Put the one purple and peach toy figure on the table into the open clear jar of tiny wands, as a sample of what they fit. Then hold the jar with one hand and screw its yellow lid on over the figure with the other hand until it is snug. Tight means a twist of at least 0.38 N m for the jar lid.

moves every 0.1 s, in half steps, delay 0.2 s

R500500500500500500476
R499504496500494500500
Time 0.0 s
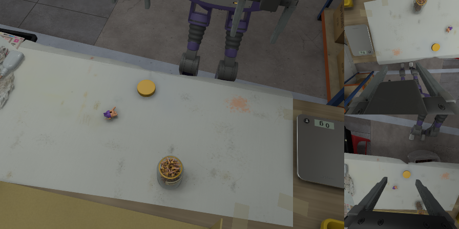C561 R476626402500600500598500480080e512552499 L550618367500600500402500520080e590560462

R496512491500488500500
R492524480500476500500
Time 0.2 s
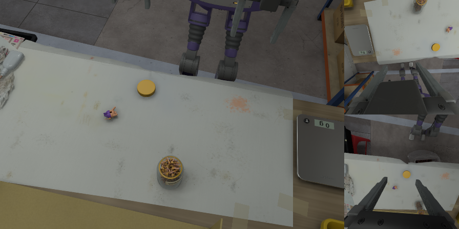C561 R476626402500600500598500482068e512552499 L550618367500600500402500520080e590560462

R488536470500462500500
R486542465500454500500
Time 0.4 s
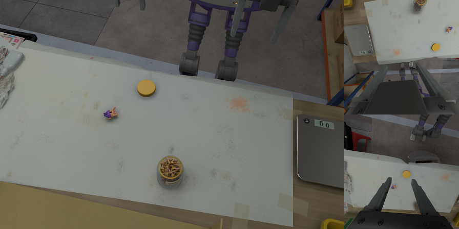C561 R475629400500600500600500490056e511553497 L550618367500600500402500520080e590560462

R484546461500452500500
R482548460500450500500
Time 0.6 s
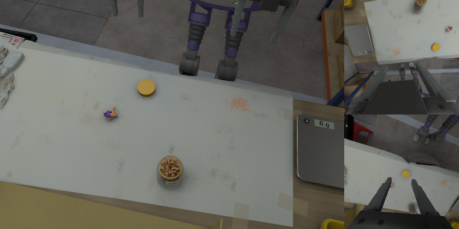C561 R474634396500600500600500508056e510554492 L550618367500600500402500520080e590560462

R482548462500448500500
R484548461500448500500
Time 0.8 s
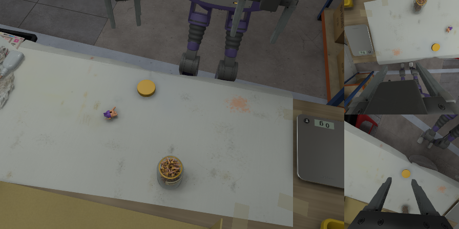C561 R472639392500600500596500527056e508556487 L550618367500600500402500520080e590560462

R484548459498450501500
R484548459498450501500
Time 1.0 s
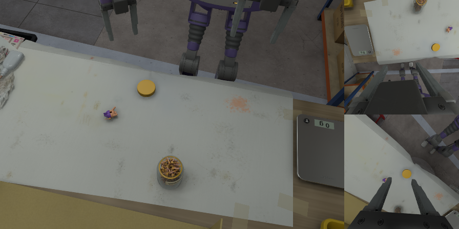C561 R470645387500600500589500546056e506559482 L550618367500600500402500520080e590560462

R484546461500450500500
R484546461500448500500
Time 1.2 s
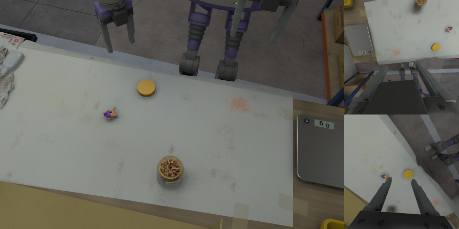C561 R468650383500600500578500562056e504562477 L550618367500600500402500520080e590560462

R484548459500448500500
R484548459500450500500
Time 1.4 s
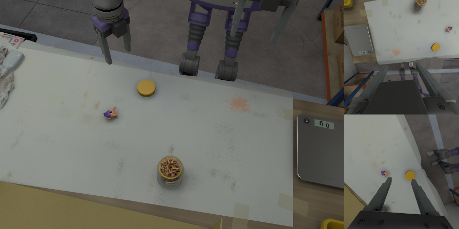C561 R466655378500600500564500577056e502566472 L550618367500600500402500520080e590560462

R484548461498450501500
R484548461498448501500
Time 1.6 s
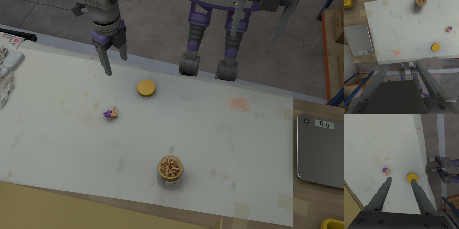C561 R464661374500600501548499588056e500570467 L550618367500600500402500520080e590560462

R482546462500448500500
R482546460500450500500
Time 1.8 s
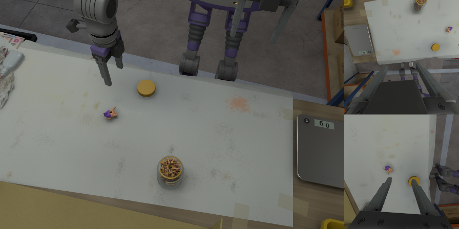C561 R462666369500600500530500596056e498574462 L550618367500600500402500520080e590560462

R484548459500450500500
R484548461498450501500
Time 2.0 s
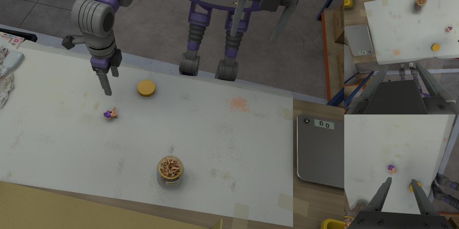C561 R460671365500600500510500599056e496580458 L550618367500600500402500520080e590560462

R486544465498452501500
R488536470500462500500
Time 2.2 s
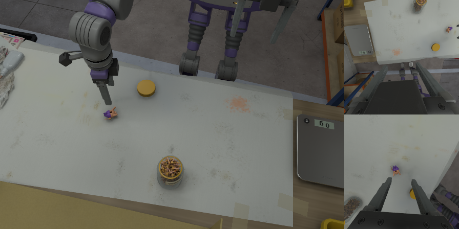C561 R458677361500600500491500600056e494585454 L550618367500600500402500520080e590560462

R492524480500474500500
R496512489500486500500
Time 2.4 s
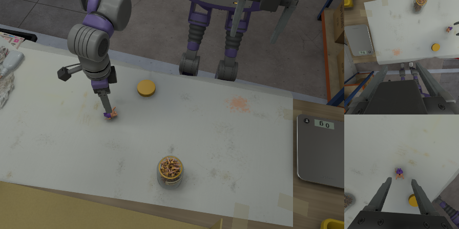C561 R457681357500600500475500597056e493591450 L550618367500600500402500520080e590560462

R499504496
hold
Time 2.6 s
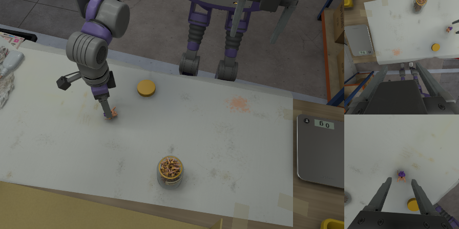C561 R456683356500600501469500595056e492593449 L550618367500600500402500520080e590560462

R500500500498500501500
hold
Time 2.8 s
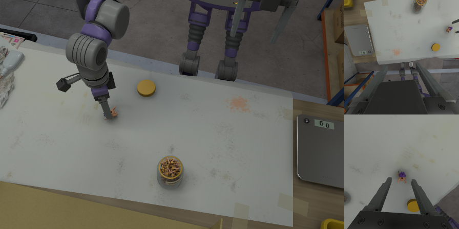C561 R456683356500600500469500595056e492593449 L550618367500600500402500520080e590560462

hold
R500506500
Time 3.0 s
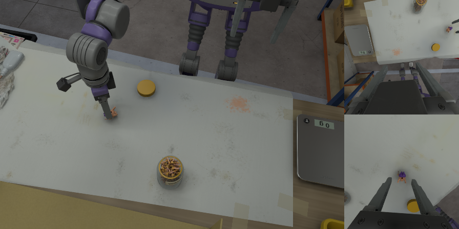C561 R456683356500600500469500595056e493592449 L550618367500600500402500520080e590560462

R500516500
R500530500
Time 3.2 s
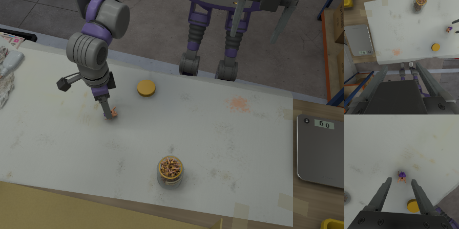C561 R456683356500600500469500595056e492593449 L550618367500600500402500520080e590560462

R500544500500498500500
R502546499
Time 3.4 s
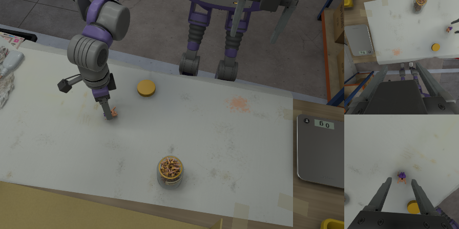C561 R456685356500600500469500595056e492593449 L550618367500600500402500520080e590560462

R502540499
R500530500
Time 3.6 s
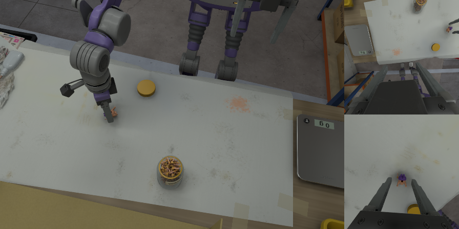C561 R456692356500600500468500595056e492596448 L550618367500600500402500520080e590560462

R500518500
R500508500
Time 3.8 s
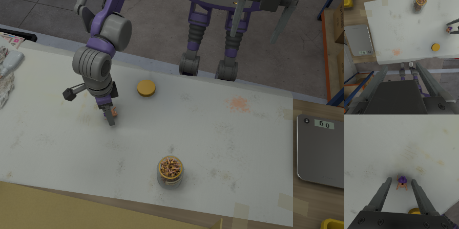C561 R456695356500600500468500595056e492598447 L550618367500600500402500520080e590560462

R500504500
hold
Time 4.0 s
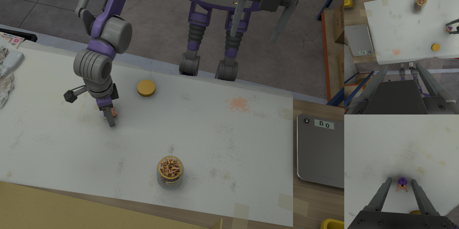C561 R456696356500600500468500595056e492598446 L550618367500600500402500520080e590560462

R500500500500500500497
hold
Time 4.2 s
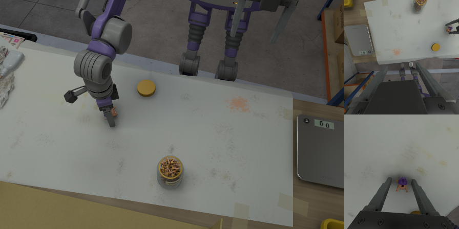C561 R456696356500600500468500595056e492598446 L550618367500600500402500520080e590560462

R500500500500500500497
hold
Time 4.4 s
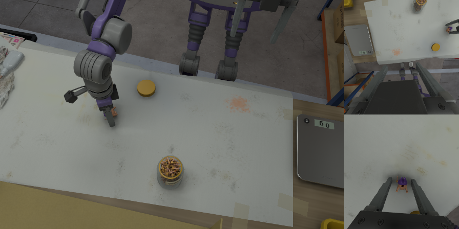C561 R456696356500600500468500595053e492598446 L550618367500600500402500520080e590560462

R500500500500500500497
hold
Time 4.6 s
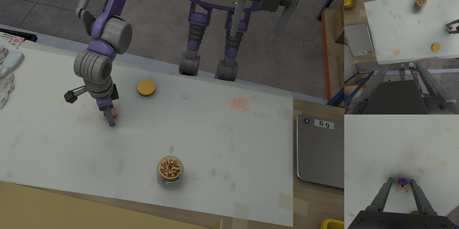C561 R456696356500600500468500595051e492598446 L550618367500600500402500520080e590560462

R500500500500500500497
hold
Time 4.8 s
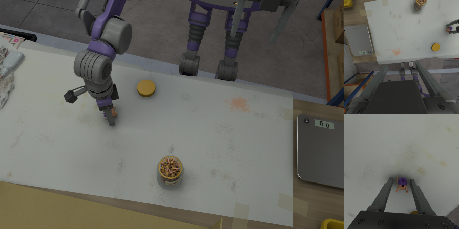C561 R456696356500600500468500595048e492598446 L550618367500600500402500520080e590560462

R500500500500500500497
hold
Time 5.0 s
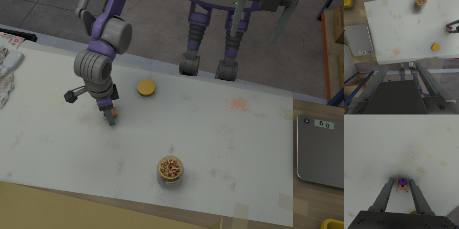C561 R456696356500600500468500595045e492598446 L550618367500600500402500520080e590560462

R500500500500500500497
hold
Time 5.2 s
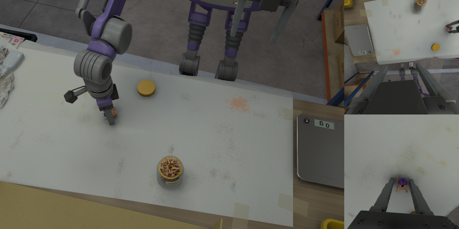C561 R456696356500600500468500595042e492598446 L550618367500600500402500520080e590560462

R500500500500500500497
hold
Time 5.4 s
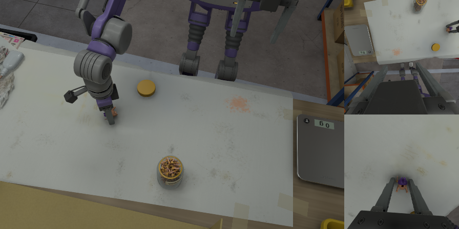C561 R456696356500600500468500595039e492598446 L550618367500600500402500520080e590560462

R500500500500500500497
hold
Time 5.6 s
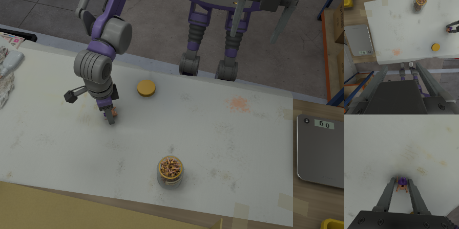C561 R456696356500600500468500595036e492598446 L550618367500600500402500520080e590560462

R500500500500500500497
hold
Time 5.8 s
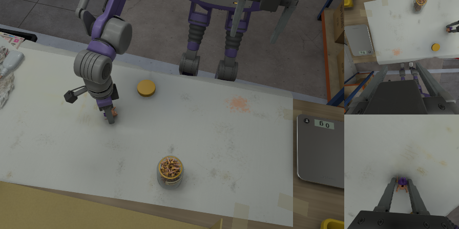C561 R456696356500600500468500595033e492598446 L550618367500600500402500520080e590560462

R500500500500500500497
hold
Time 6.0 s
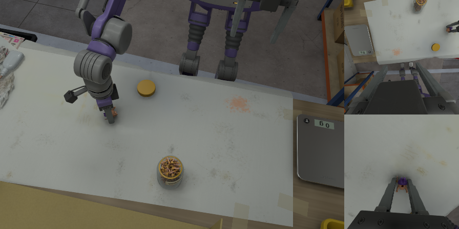C561 R456696356500600500468500595030e492598446 L550618367500600500402500520080e590560462

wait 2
R503484497497506497500 L494514491495504504500
R507468491493514494500 L486532482491508510500
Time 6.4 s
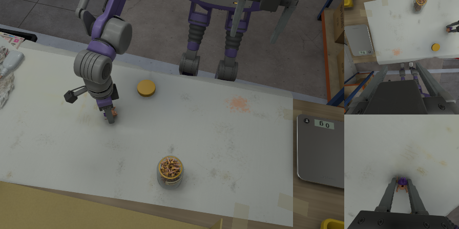C561 R456696356500600500468500595030e492598446 L550618367500600500402500520080e590560462

R518450480488524492500 L477554468485514517500
R530438468485534489500 L469572454479520522500
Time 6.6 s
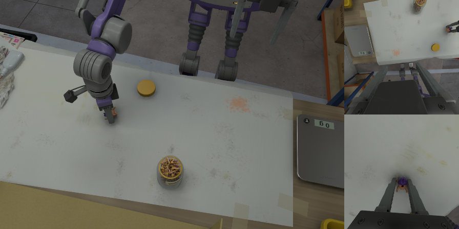C561 R457694355501600498472502596030e492596447 L549620366498600498403498522080e591560463

R546440453483540485500 L464582448474524526500
R555448443483542483500 L462588444472524526500
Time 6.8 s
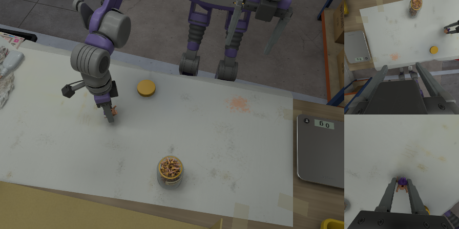C561 R459688352504600493482508598030e493592449 L546627362490599492404493529080e591560463

R560454439484542481500 L462588442469524525500
R561456437483542479500 L461586445467524524500
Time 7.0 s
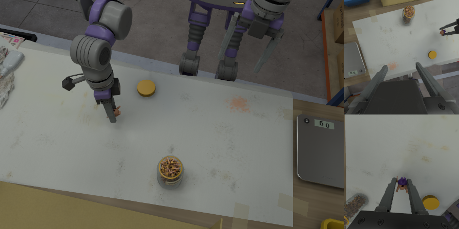C561 R465681347508599485499515599030e494591450 L541637356479596483409487539080e591560462

R563456436484540476500 L461586447466522522500
R563456436486540476500 L463586446465520521500
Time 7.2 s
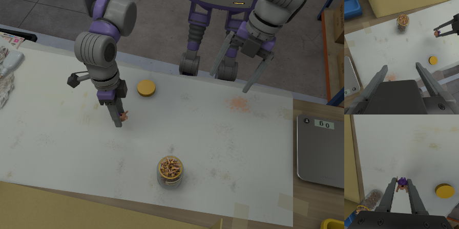C561 R471676340512597477516520597030e496590449 L537647349468591474414483549080e591562458

R562456434487540473500 L462584444464520519500
R563458436486538471500 L464584443464520519500
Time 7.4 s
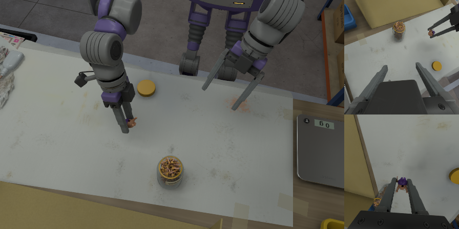C561 R478671333517594470533524591030e498591449 L533657343458584466420483558080e590566453

R558462440486538471500 L470582441464518519500
R555466443488538470500 L475576437465516516500
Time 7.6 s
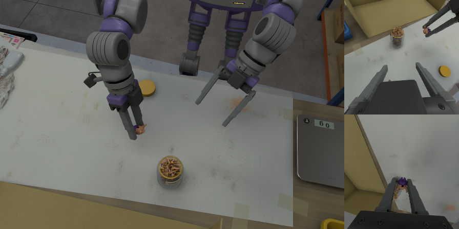C561 R485666325521590462549524584030e499592448 L528666337449575458426486566080e588572446

R550476452489536468500 L475562437468512513500
R546486458491534467500 L471548443472510511500
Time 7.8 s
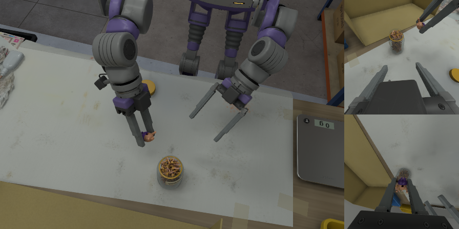C561 R492662319525585454563521574030e501593447 L525675330441565452431491572080e586581438

R538494461491530467500 L473530459480508508500
R535500464492526469500 L479514474489504504500
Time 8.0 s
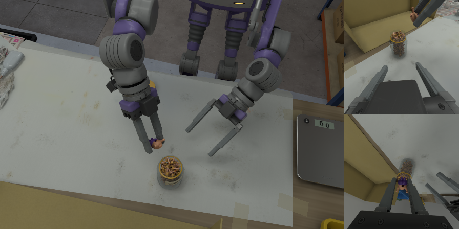C561 R497660313528580448575515564030e502593446 L522682323436556448435496576080e585589432

R528504474495520476500 L488504487
R520504481497512486500 L497502497498500501500
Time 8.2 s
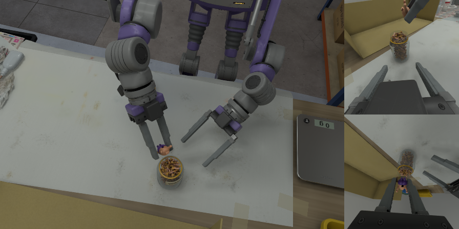C561 R501660309532575442583507555030e503594445 L519684319433551446437499578080e584593430

R511502489
R503502497499500498500
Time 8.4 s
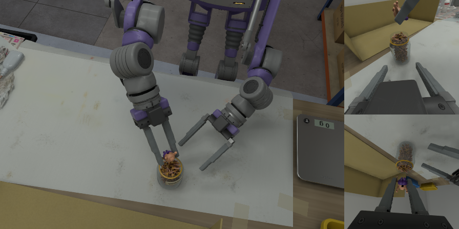C561 R504660306533571438587501549030e503595445 L518685318433550446437500578080e584594429

hold
hold
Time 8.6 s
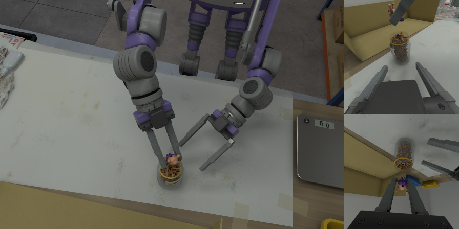C561 R505660305534570438588500548030e503596444 L518685318432550446437500578080e584594429

R499506503
R500514500
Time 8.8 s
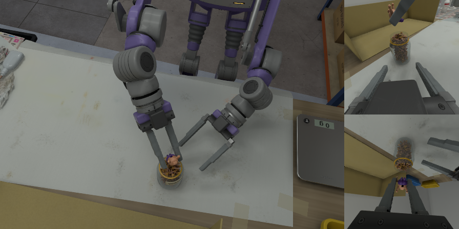C561 R505660305534570438588500548030e503596444 L518685318432550446437500578080e584594429

R500524500
R502530499
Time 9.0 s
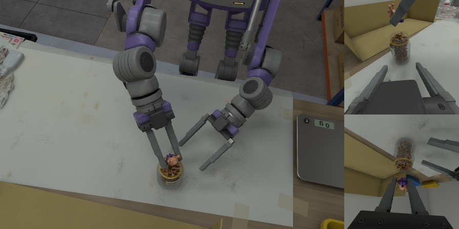C561 R505661305534570438588500548030e503596444 L518685318432550446437500578080e584594429

R502526499502500499500
R500516500
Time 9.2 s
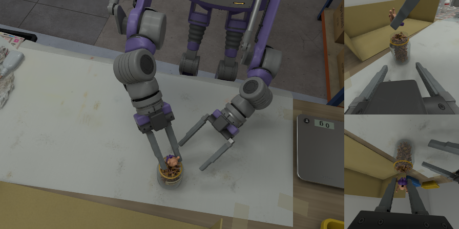C561 R505664305534570437588500548030e503597444 L518685318432550446437500578080e584594429

R500508500
R500504500501500502516
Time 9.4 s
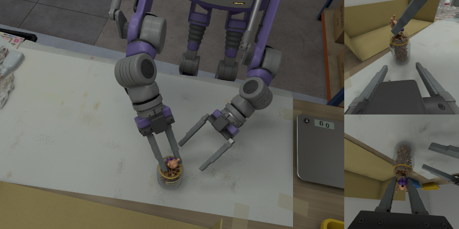C561 R505667305534571438588499548030e503598443 L518685318432550446437500578080e584594429

hold
hold
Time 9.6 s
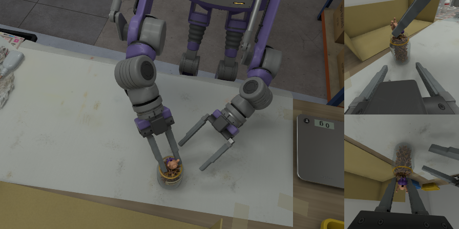C561 R505668305534571438588500548030e503599443 L518685318432550446437500578080e584594429

hold
hold
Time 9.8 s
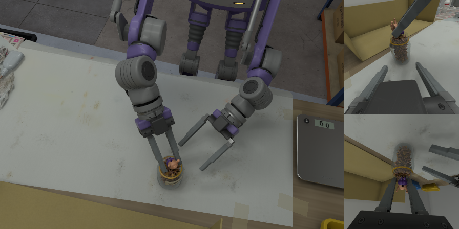C561 R505668305534571438588500548043e503599443 L518685318432550446437500578080e584594429

hold
hold
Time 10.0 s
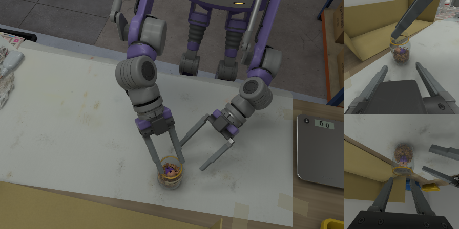C561 R505668305534571438588500548046e503599443 L518685318432550446437500578080e584594429

hold
hold
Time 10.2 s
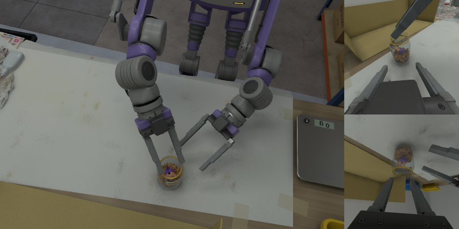C561 R505668305534571438588500548046e503599443 L518685318432550446437500578080e584594429

hold
hold
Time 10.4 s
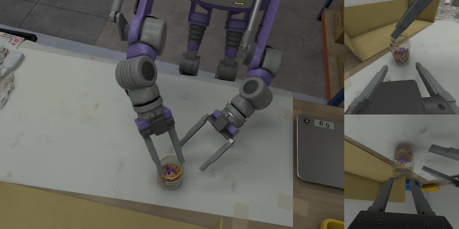C561 R505668305534571438588500548046e503599443 L518685318432550446437500578080e584594429

hold
hold
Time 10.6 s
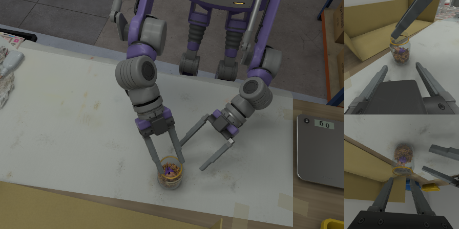C561 R505668305534571438588500548046e503599443 L518685318432550446437500578080e584594429

hold
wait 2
R498492505502496506534 L491500495
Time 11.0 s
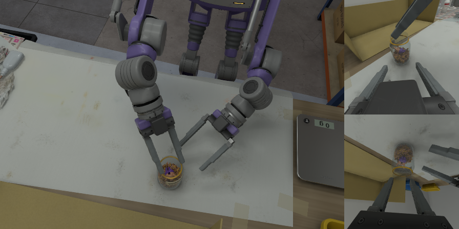C561 R505668305534571438588500548046e503599443 L518685318432550446437500578080e584594429

R494484517504492511500 L481502486
R489482537508484520500 L469506476
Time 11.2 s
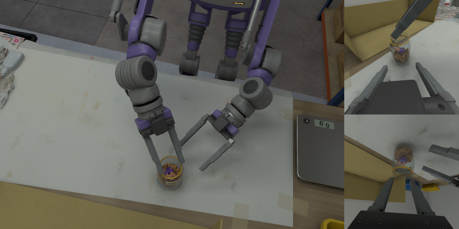C561 R505667305534571439588500548046e503598443 L518685318433550446437500578080e583594429

R485484558511478528500 L461508468
R478494580512474530500 L461506466
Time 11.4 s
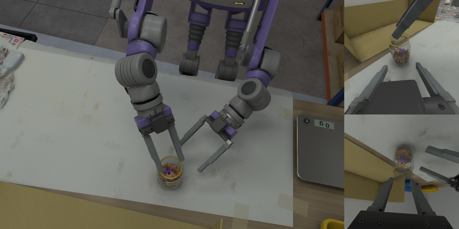C561 R504665308532575442585504552062e504595445 L515685316432550446437500578080e582597428

R473502595515472531500 L461504468
R470506603516470530500 L463502472
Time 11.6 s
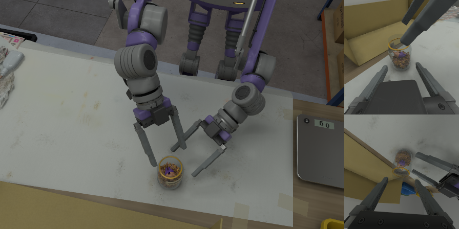C561 R502664315528581448579511560080e504588449 L511686312432550446437500578080e580601427

R471508604518470527500 L468502474
R470512603519470525500 L477502479
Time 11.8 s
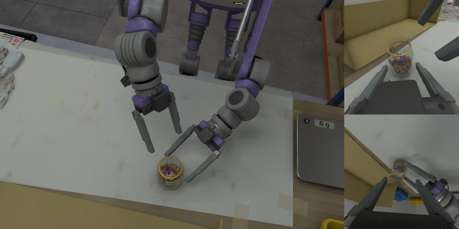C561 R499664327524586455570516569080e504581454 L506687309432550446437500578080e578605425

R472518602520470524500 L484500487
R473530599520470522500 L493500494
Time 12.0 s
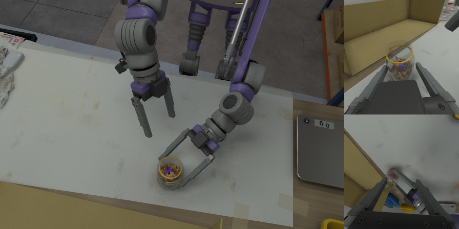C561 R496665338520591464560518578080e505576459 L503687306432550446437500578080e577609425

R472540597519470520500 L497500499500500500460
R472546596520470518500 L500500500500500500460
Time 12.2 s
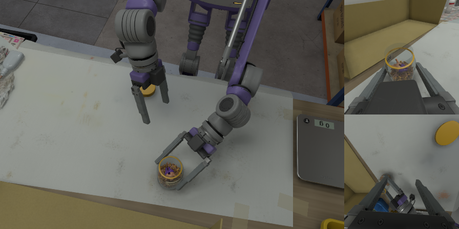C561 R493668349515595472549517585080e505572462 L502687305432550446437500578080e576610425

R473548593522468517500 L500500500500500500460
R475548588521470515500 L500500500500500500460
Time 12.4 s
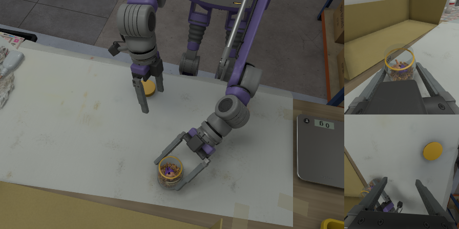C561 R490673360511597480538514591080e505570465 L501687305432550446437500578080e576610425

R479544582519474514500 L500500500500500500490
R484532562515480511500 L500500500500500500490
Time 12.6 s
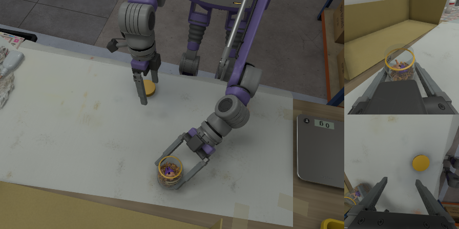C561 R487678370506599489526509596080e505569466 L501687305432550446437500578071e576610425

R488520539511486506500 L500500500500500500490
R494510517
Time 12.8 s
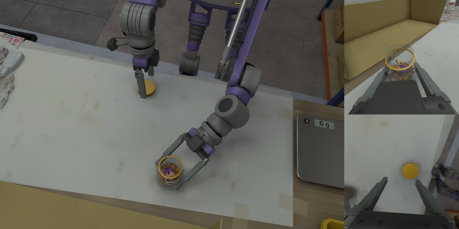C561 R485682379502600496516504599080e505568467 L501687305432550446437500578070e576610424

R498504505503498501500
hold
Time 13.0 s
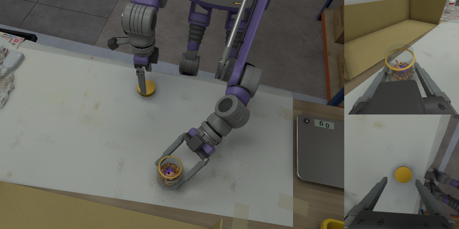C561 R484684382501600499512501599080e505569467 L501687305432550446437500578070e576610425

hold
hold
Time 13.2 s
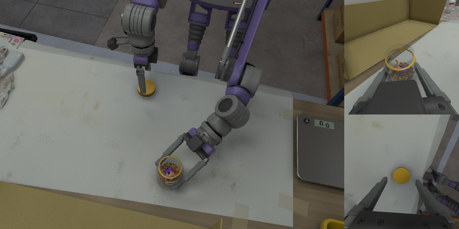C561 R484684383500600500512500599080e505569467 L501687305432550446437500578070e576610425

hold
R500510500 L500496506
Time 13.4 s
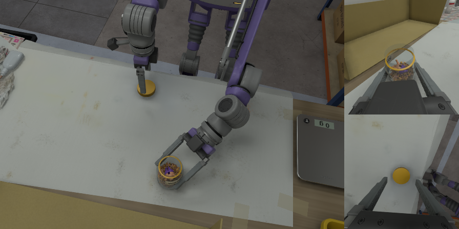C561 R484684383500600500512500599080e505569467 L501687305432550446437500578071e576610425

R500520500 L502492514
R500530500 L501490530
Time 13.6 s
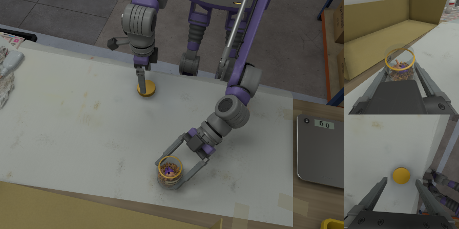C561 R484685383500600500512500599080e505569466 L502687306432550446437500578071e576609425

R500538500 L501490545
R500538500 L500494558
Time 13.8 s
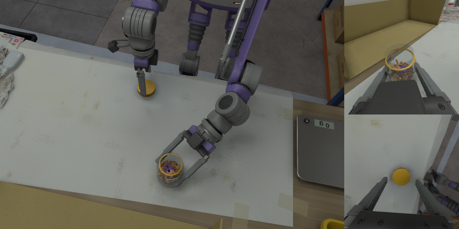C561 R484688383500600500512500599080e505570465 L502685309432550446437500578071e577605426

R500532500 L500498565
R500522500 L502498568
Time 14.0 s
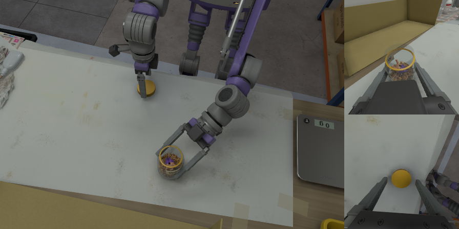C561 R484693383500600500512500599080e504572462 L502685315432550446437500578071e577600428

R500514500500498500478 L502500568
L500502565
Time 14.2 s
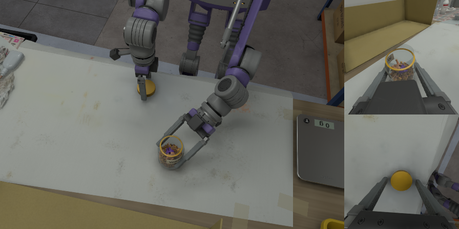C561 R484696383500600500512500599080e504574461 L502685323433550445437500578071e577595431

L500504558
L501506545
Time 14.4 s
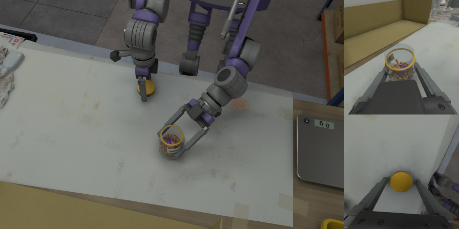C561 R484696383500600500511500599068e504574461 L502685330433550445437500578071e577591434

R500500500500500500496 L501510530
L500510517
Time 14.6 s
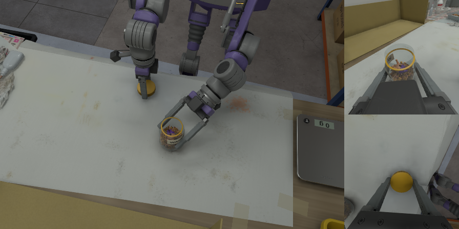C561 R484696383500600500511500599060e504574461 L502685335433550446437500578071e576588435

L499506509
hold
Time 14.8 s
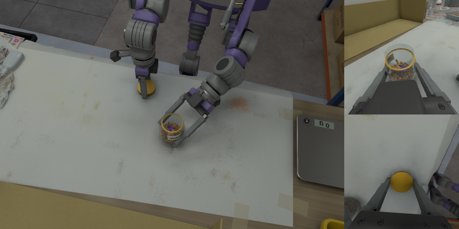C561 R484696383500600500511500599060e504574461 L502687337432550446437500578071e576588436

hold
hold
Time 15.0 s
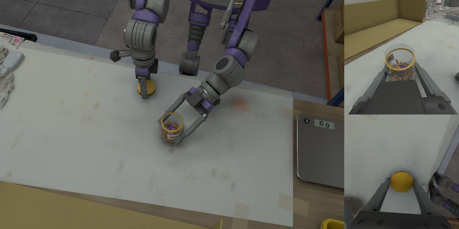C561 R484696383500600500511500599060e504574461 L502687338432550446437500578071e576588436

hold
hold
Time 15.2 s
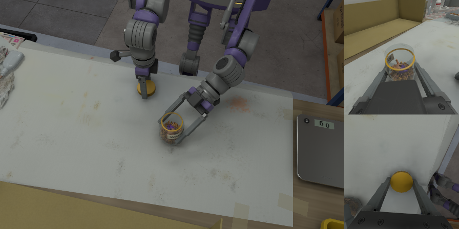C561 R484696383500600500511500599060e504574461 L502687338432550446437500578070e576588436

hold
hold
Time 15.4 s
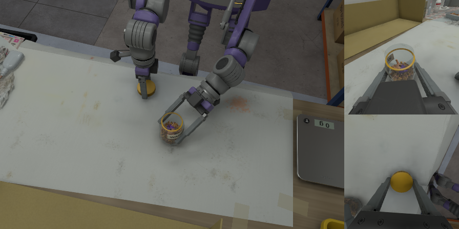C561 R484696383500600500511500599060e504574461 L502687338432550446437500578070e576588436

hold
hold
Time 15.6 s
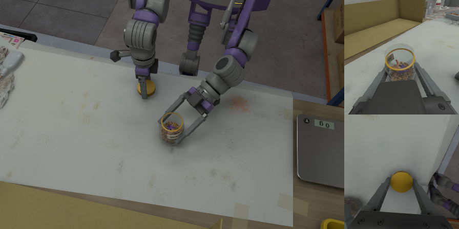C561 R484696383500600500511500599060e504574461 L502687338432550446437500578070e576588436

R502484495500498500500
R506464489500492500500
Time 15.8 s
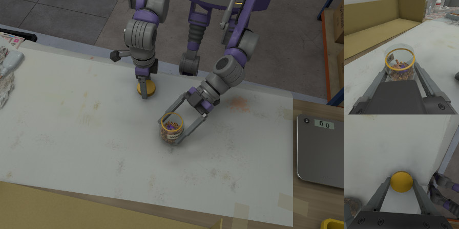C561 R484696383500600500511500599060e504574461 L502687338432550446437500578070e576588436

R513444478500484500500
R519430462500476500500
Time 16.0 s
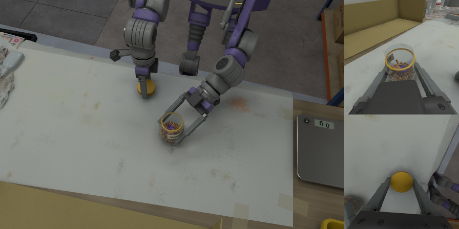C561 R484692381500600500508500600060e504573462 L502687338432550446437500578070e576588436

R528426446500468500500
R536428434500464500500
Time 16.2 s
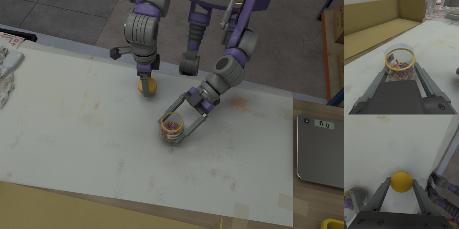C561 R486685377500600500499500600060e506571463 L502687338432550446437500578070e576588436

R539432426500462500500
R540438422498462501500
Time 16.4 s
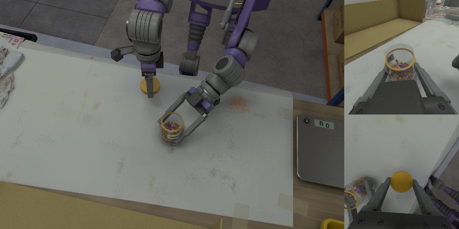C561 R490676370500600501485499599060e507572462 L502687338432550446437500578070e576588436

R543448418498462501500
R543462418498464501500
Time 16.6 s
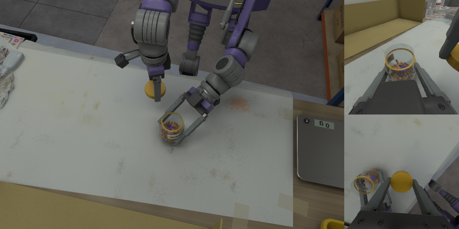C561 R495669361500600501471499596060e509575459 L502687338432550446437500578070e576588436

R540484422498470501500
R536500429499476498500
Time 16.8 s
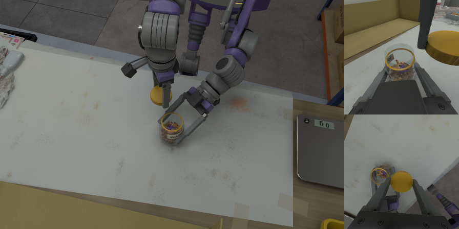C561 R499664352500600501457499590060e510581453 L502687338432550446437500578071e576588436

R525508449499482498500
R515510472498490501500
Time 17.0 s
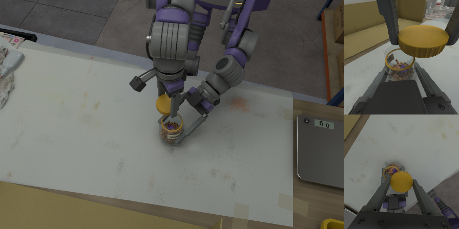C561 R503664344500600501449499586060e511590447 L502687338432550446437500578071e576588436

R506508489498496501500
hold
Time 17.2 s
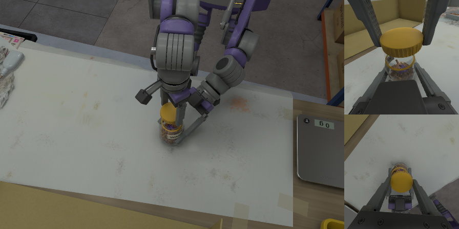C561 R505665341500600501445499584060e512593445 L502687338432550446437500578071e576588436

hold
hold
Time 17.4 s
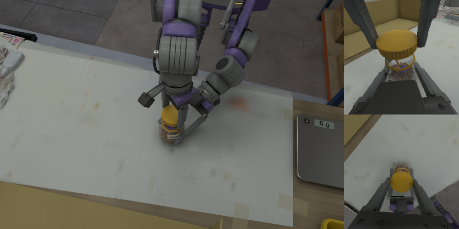C561 R505666340500600500445500583060e512595444 L502687338432550446437500578070e576588436

hold
hold
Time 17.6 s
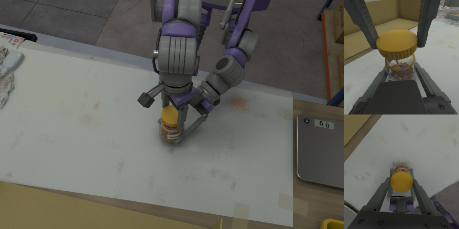C561 R505666340500600500445500583060e512595444 L502687338432550446437500578070e576588436

hold
hold
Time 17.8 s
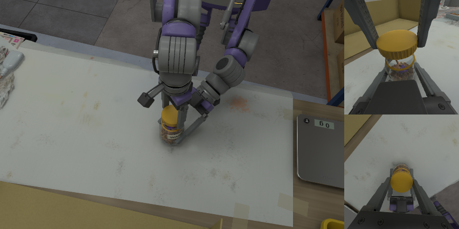C561 R505666340500600500445500583060e512595444 L502687338432550446437500578070e576588436

hold
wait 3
R500500500500500500490
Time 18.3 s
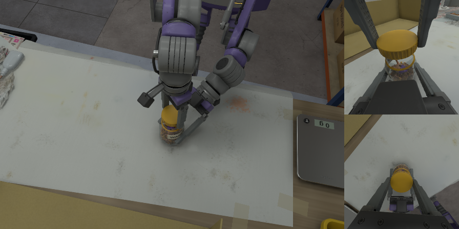C561 R505666340500600500445500583060e512595444 L502687338432550446437500578070e576588436

R499504498
R499510498
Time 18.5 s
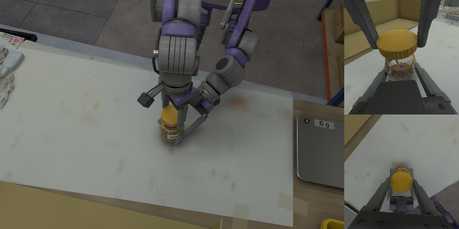C561 R505666340500600500445500583060e512595444 L502687338432550446437500578071e576588436

R500512500
R500510500
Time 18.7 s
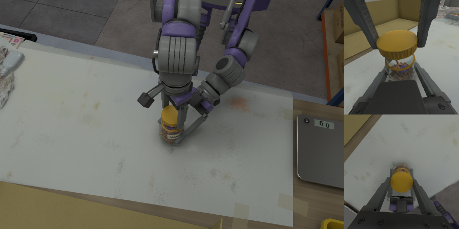C561 R505667340500600500445500583060e512595443 L502687338432550446437500578071e576588436

R500510500
R500510500
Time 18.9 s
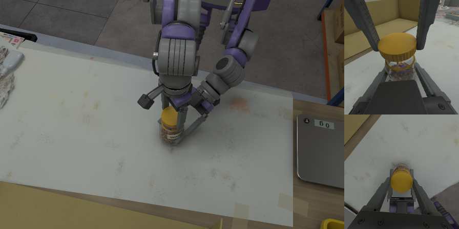C561 R505668340500600500445500583059e512595443 L502687338432550446437500578070e576588436

R500510500
R499512498
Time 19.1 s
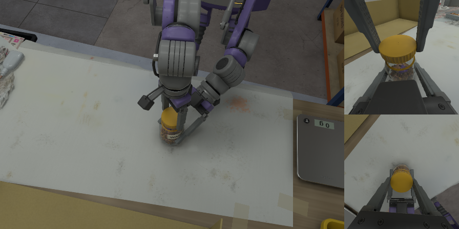C561 R505669340500600500445500583059e512595443 L502687338432550446437500578070e576588436

R500512500
R500510500
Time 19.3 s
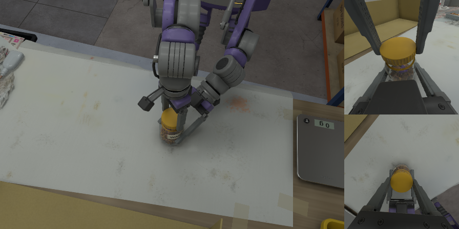C561 R505670340500600500445500583059e512596443 L502687338432550446437500578070e576588436

R500510500
R500512500
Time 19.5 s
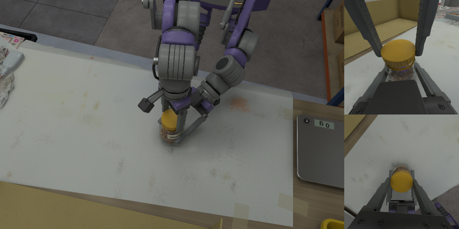C561 R505671340500600500445500583059e512596443 L502687338432550446437500578071e576588436

R500500500 L500500500
hold
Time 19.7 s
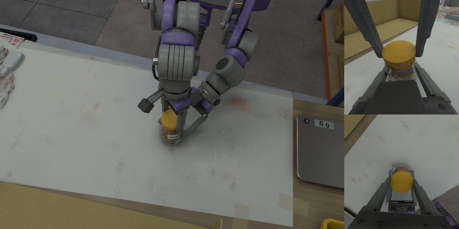C561 R505671340500600500445500583059e512596443 L502687338432550446437500578071e576588435

hold
hold
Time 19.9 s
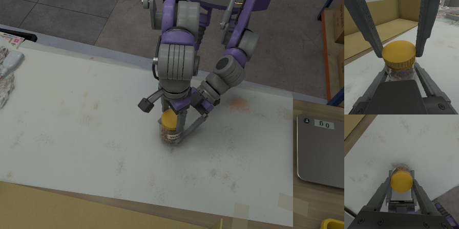C561 R505671340500600500445500583059e512596443 L502687338432550446437500578071e576588436

hold
hold
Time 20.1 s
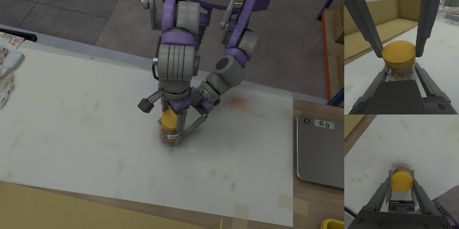C561 R505671340500600500445500583059e512596443 L502687338432550446437500578070e576588436

hold
R499500498500506500500
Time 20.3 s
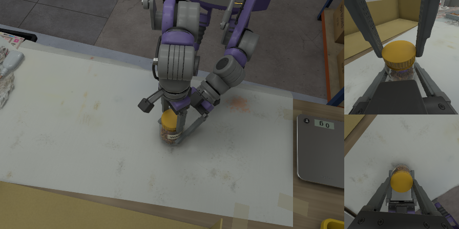C561 R505671340500600500445500583059e512596443 L502687338432550446437500578070e576588436

R499502498500524500500
R500502500500544500500
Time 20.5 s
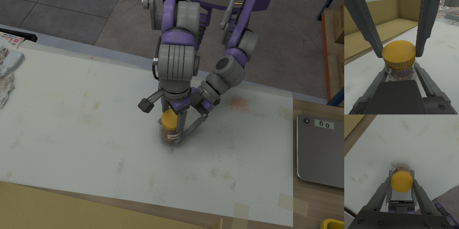C561 R505671340500600500445500584059e512596443 L502687338432550446437500578070e576588436

R500504500500568500500
R500504500500584500500
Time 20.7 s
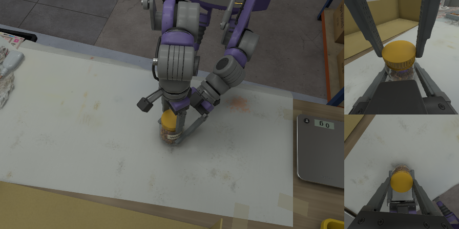C561 R505671340500600500456500590059e512596443 L502687338432550446437500578071e576588436

R500504500500590500500
R500504500500592500500
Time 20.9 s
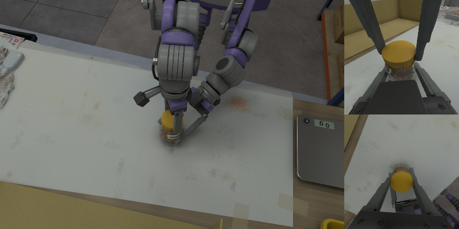C561 R505671340500600500483500599059e512596443 L502687338432550446437500578070e576588436

R500502500502592499500
R500504500502590499500
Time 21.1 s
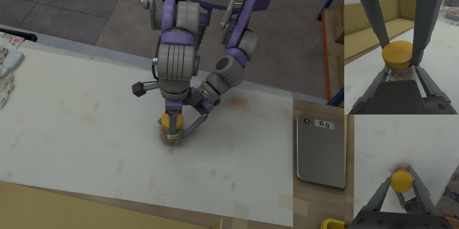C561 R505672340500600500517500598059e512596443 L502687338432550446437500578070e576588436

R501504502500590500500
R501502502500592500500
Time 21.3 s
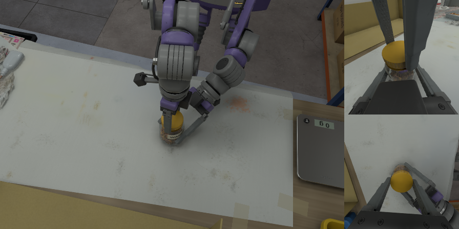C561 R505672340500600500550500587059e512596443 L502687338432550446437500578071e576588436

R501502502502592499500
R500504500502590499500
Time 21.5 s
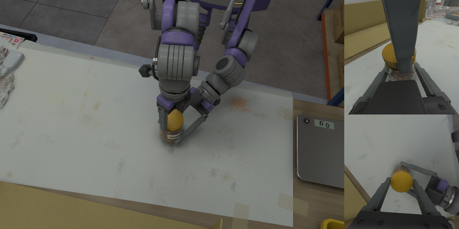C561 R505672340500600499576500564059e512595444 L502687338432550446438500578071e576588436

R500504500502590499500
R501504502502592499500
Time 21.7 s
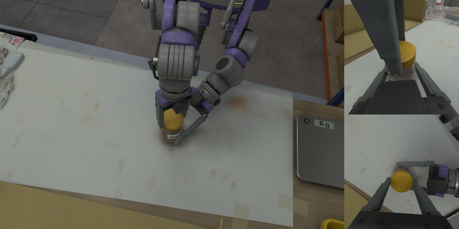C561 R505672340500600500594500534059e512595443 L502687338432550446438500578071e576588436

R501502502502592499500
R503502501502590499500
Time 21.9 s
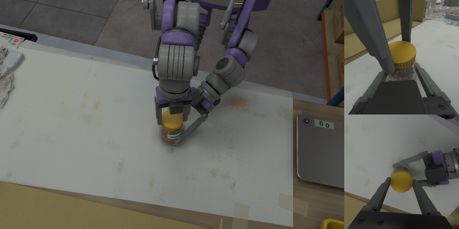C561 R505672340500600500600500500059e512596443 L502687338432550446438500578070e576588436

R503504501500590500500
R503504501499590498500
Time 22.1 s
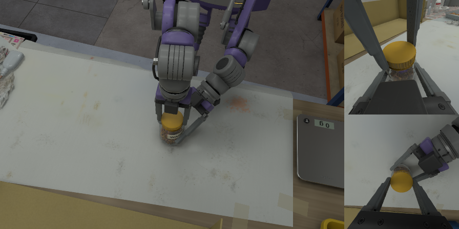C561 R505672340500600500596500474059e512596443 L502687338432550446438500578070e576588436

R502504499501590497500
R502502499501592497500
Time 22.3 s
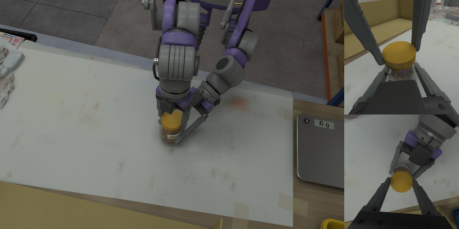C561 R505672340499600499577500436059e512595444 L503687338432550446438500578071e576588436

R502502499499592498500
R502504499500590500500
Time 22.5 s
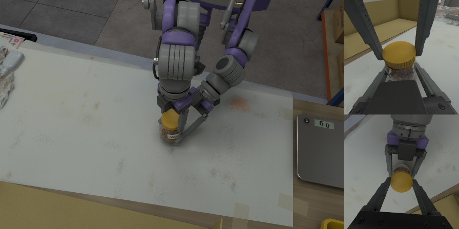C561 R505672340500600500550500413059e512596443 L503687338432550446437500578071e576588436

R502504499500590500500
R502504499499590498500
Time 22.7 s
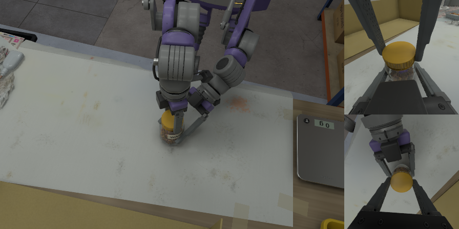C561 R505672340500600500517500401059e512596443 L503687338432550446437500578071e576588436

R502502499499590498500
R502504499499584498500
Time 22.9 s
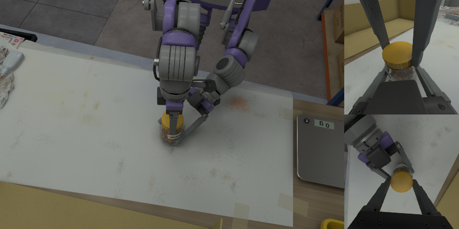C561 R505672340499600500483500402059e512596443 L503687338432550446437500578070e576588436

R502504499500572500500
R502502499500558500500
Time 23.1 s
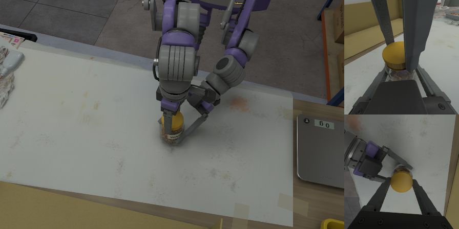C561 R505672340500600500451500413059e512596443 L503687338432550446437500578070e576588436

R501504497499548498500
R501504497499538498500
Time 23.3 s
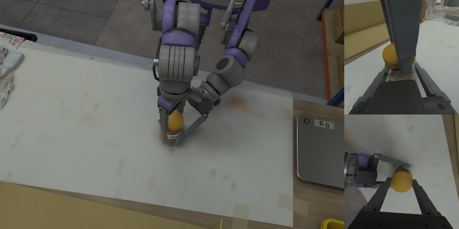C561 R505672340499600500431500427059e512596443 L503687338432550446438500579071e576588435

R502504499498528501500
R502502499498518501500
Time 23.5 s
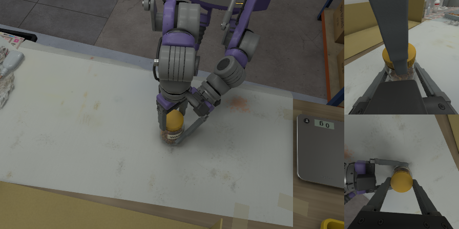C561 R505672340500600500421500439059e512596443 L503687338432550447439500579071e576588435

hold
hold
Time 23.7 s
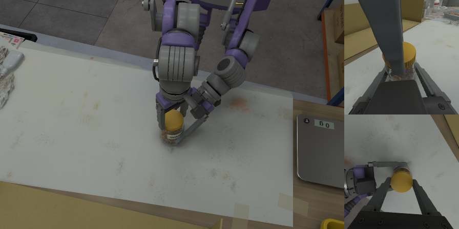C561 R505672340499600500416499445059e512596443 L503687338431550447439500579071e576588435

hold
R501502497499504498520 L499500498500496500510
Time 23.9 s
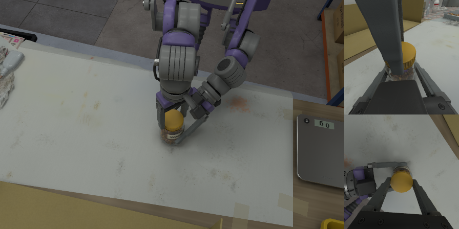C561 R505672340499600500416500446059e512596443 L503687338431550447439500579070e576588435

hold
hold
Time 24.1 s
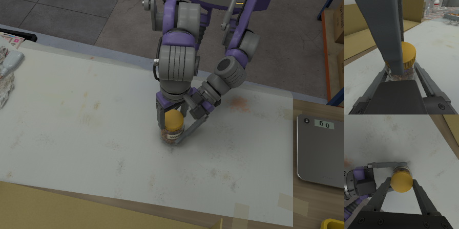C561 R505672340500600500416500446059e512596443 L503687338431550447439500579071e576588435

R500502500 L501500502500496500500
hold
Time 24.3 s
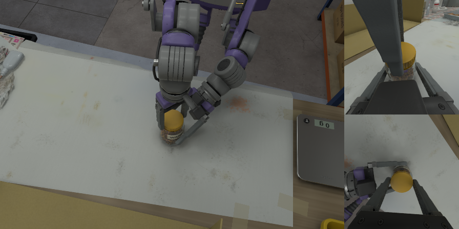C561 R505672340500600500415500447077e512596443 L502687338432550447438500579080e576588435

R498492501 L509500505
R500480500 L518500512
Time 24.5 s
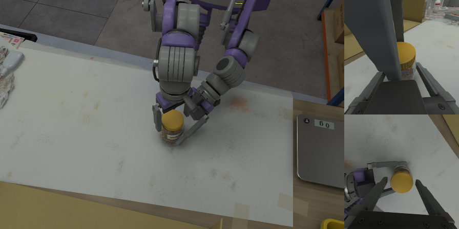C561 R505673340500600500415500447079e512596443 L502687338432550446438500578080e576588436

R500464500 L534496525
R500448500 L547492537
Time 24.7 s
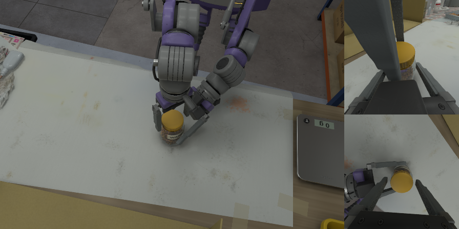C561 R505671340500600500415500447079e512596443 L504687339432550446437500578080e577587436

R501440502 L557486544
R501442502 L560482547
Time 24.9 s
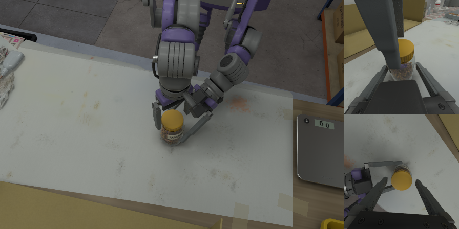C561 R505667340500600500415500447079e512595444 L508686342432550446437500578080e579584438

R500454500 L551482540
R500468500 L535486527
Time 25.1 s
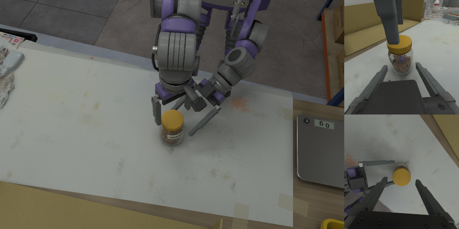C561 R505660340500600500415500447079e512595444 L515684347432550446437500578080e582580440

R500484500 L517494515
L506498504
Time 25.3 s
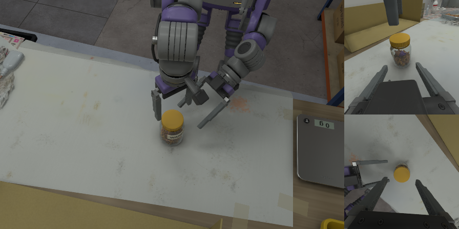C561 R505655340500600500415500447079e512595444 L520682351432550446437500578080e584577442

hold
hold
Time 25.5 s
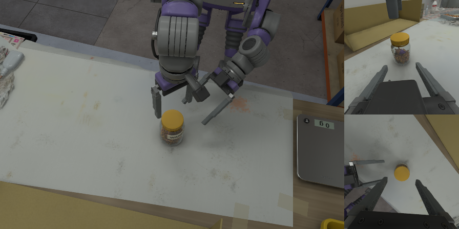C561 R505654340500600500415500447079e512595444 L521682352432550446437500578080e585576442

hold
hold
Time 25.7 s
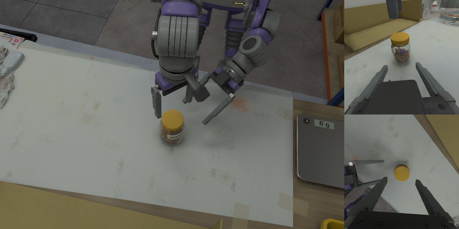C561 R505654340500600500415500447079e512595444 L521682352432550446437500578080e585576442

hold
hold
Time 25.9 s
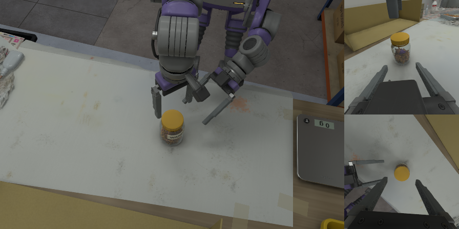C561 R505654340500600500415500447079e512595444 L521682352432550446437500578080e585576442

hold
hold
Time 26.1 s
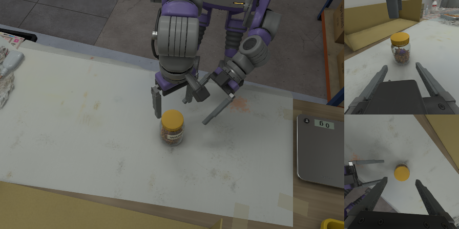C561 R505654340500600500415500447079e512595444 L521682352432550446437500578080e585576442

hold
hold
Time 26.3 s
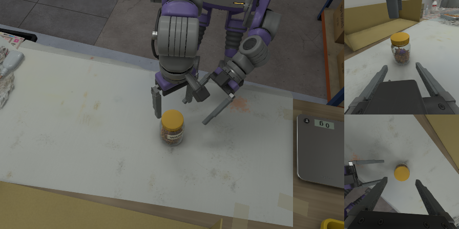C561 R505654340500600500415500447079e512595444 L521682352432550446437500578080e585576442

hold
hold
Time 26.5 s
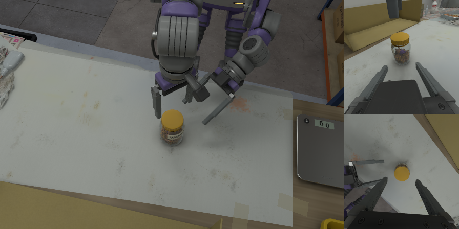C561 R505654340500600500415500447079e512595444 L521682352432550446437500578080e585576442

hold
hold
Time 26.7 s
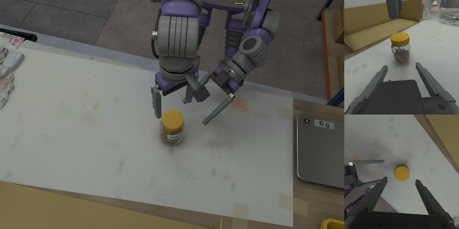C561 R505654340500600500415500447079e512595444 L521682352432550446437500578080e585576442

hold
hold
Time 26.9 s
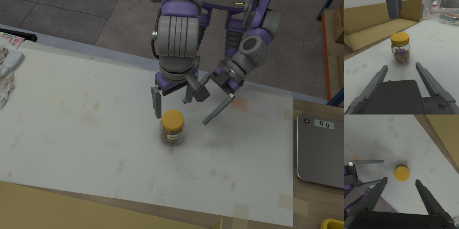C561 R505654340500600500415500447079e512595444 L521682352432550446437500578080e585576442

hold
hold
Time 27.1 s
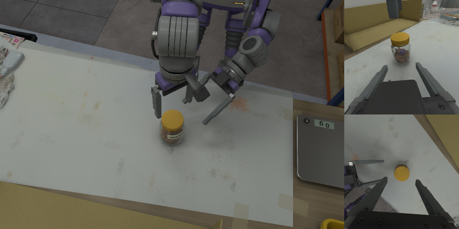C561 R505654340500600500415500447079e512595444 L521682352432550446437500578080e585576442

done
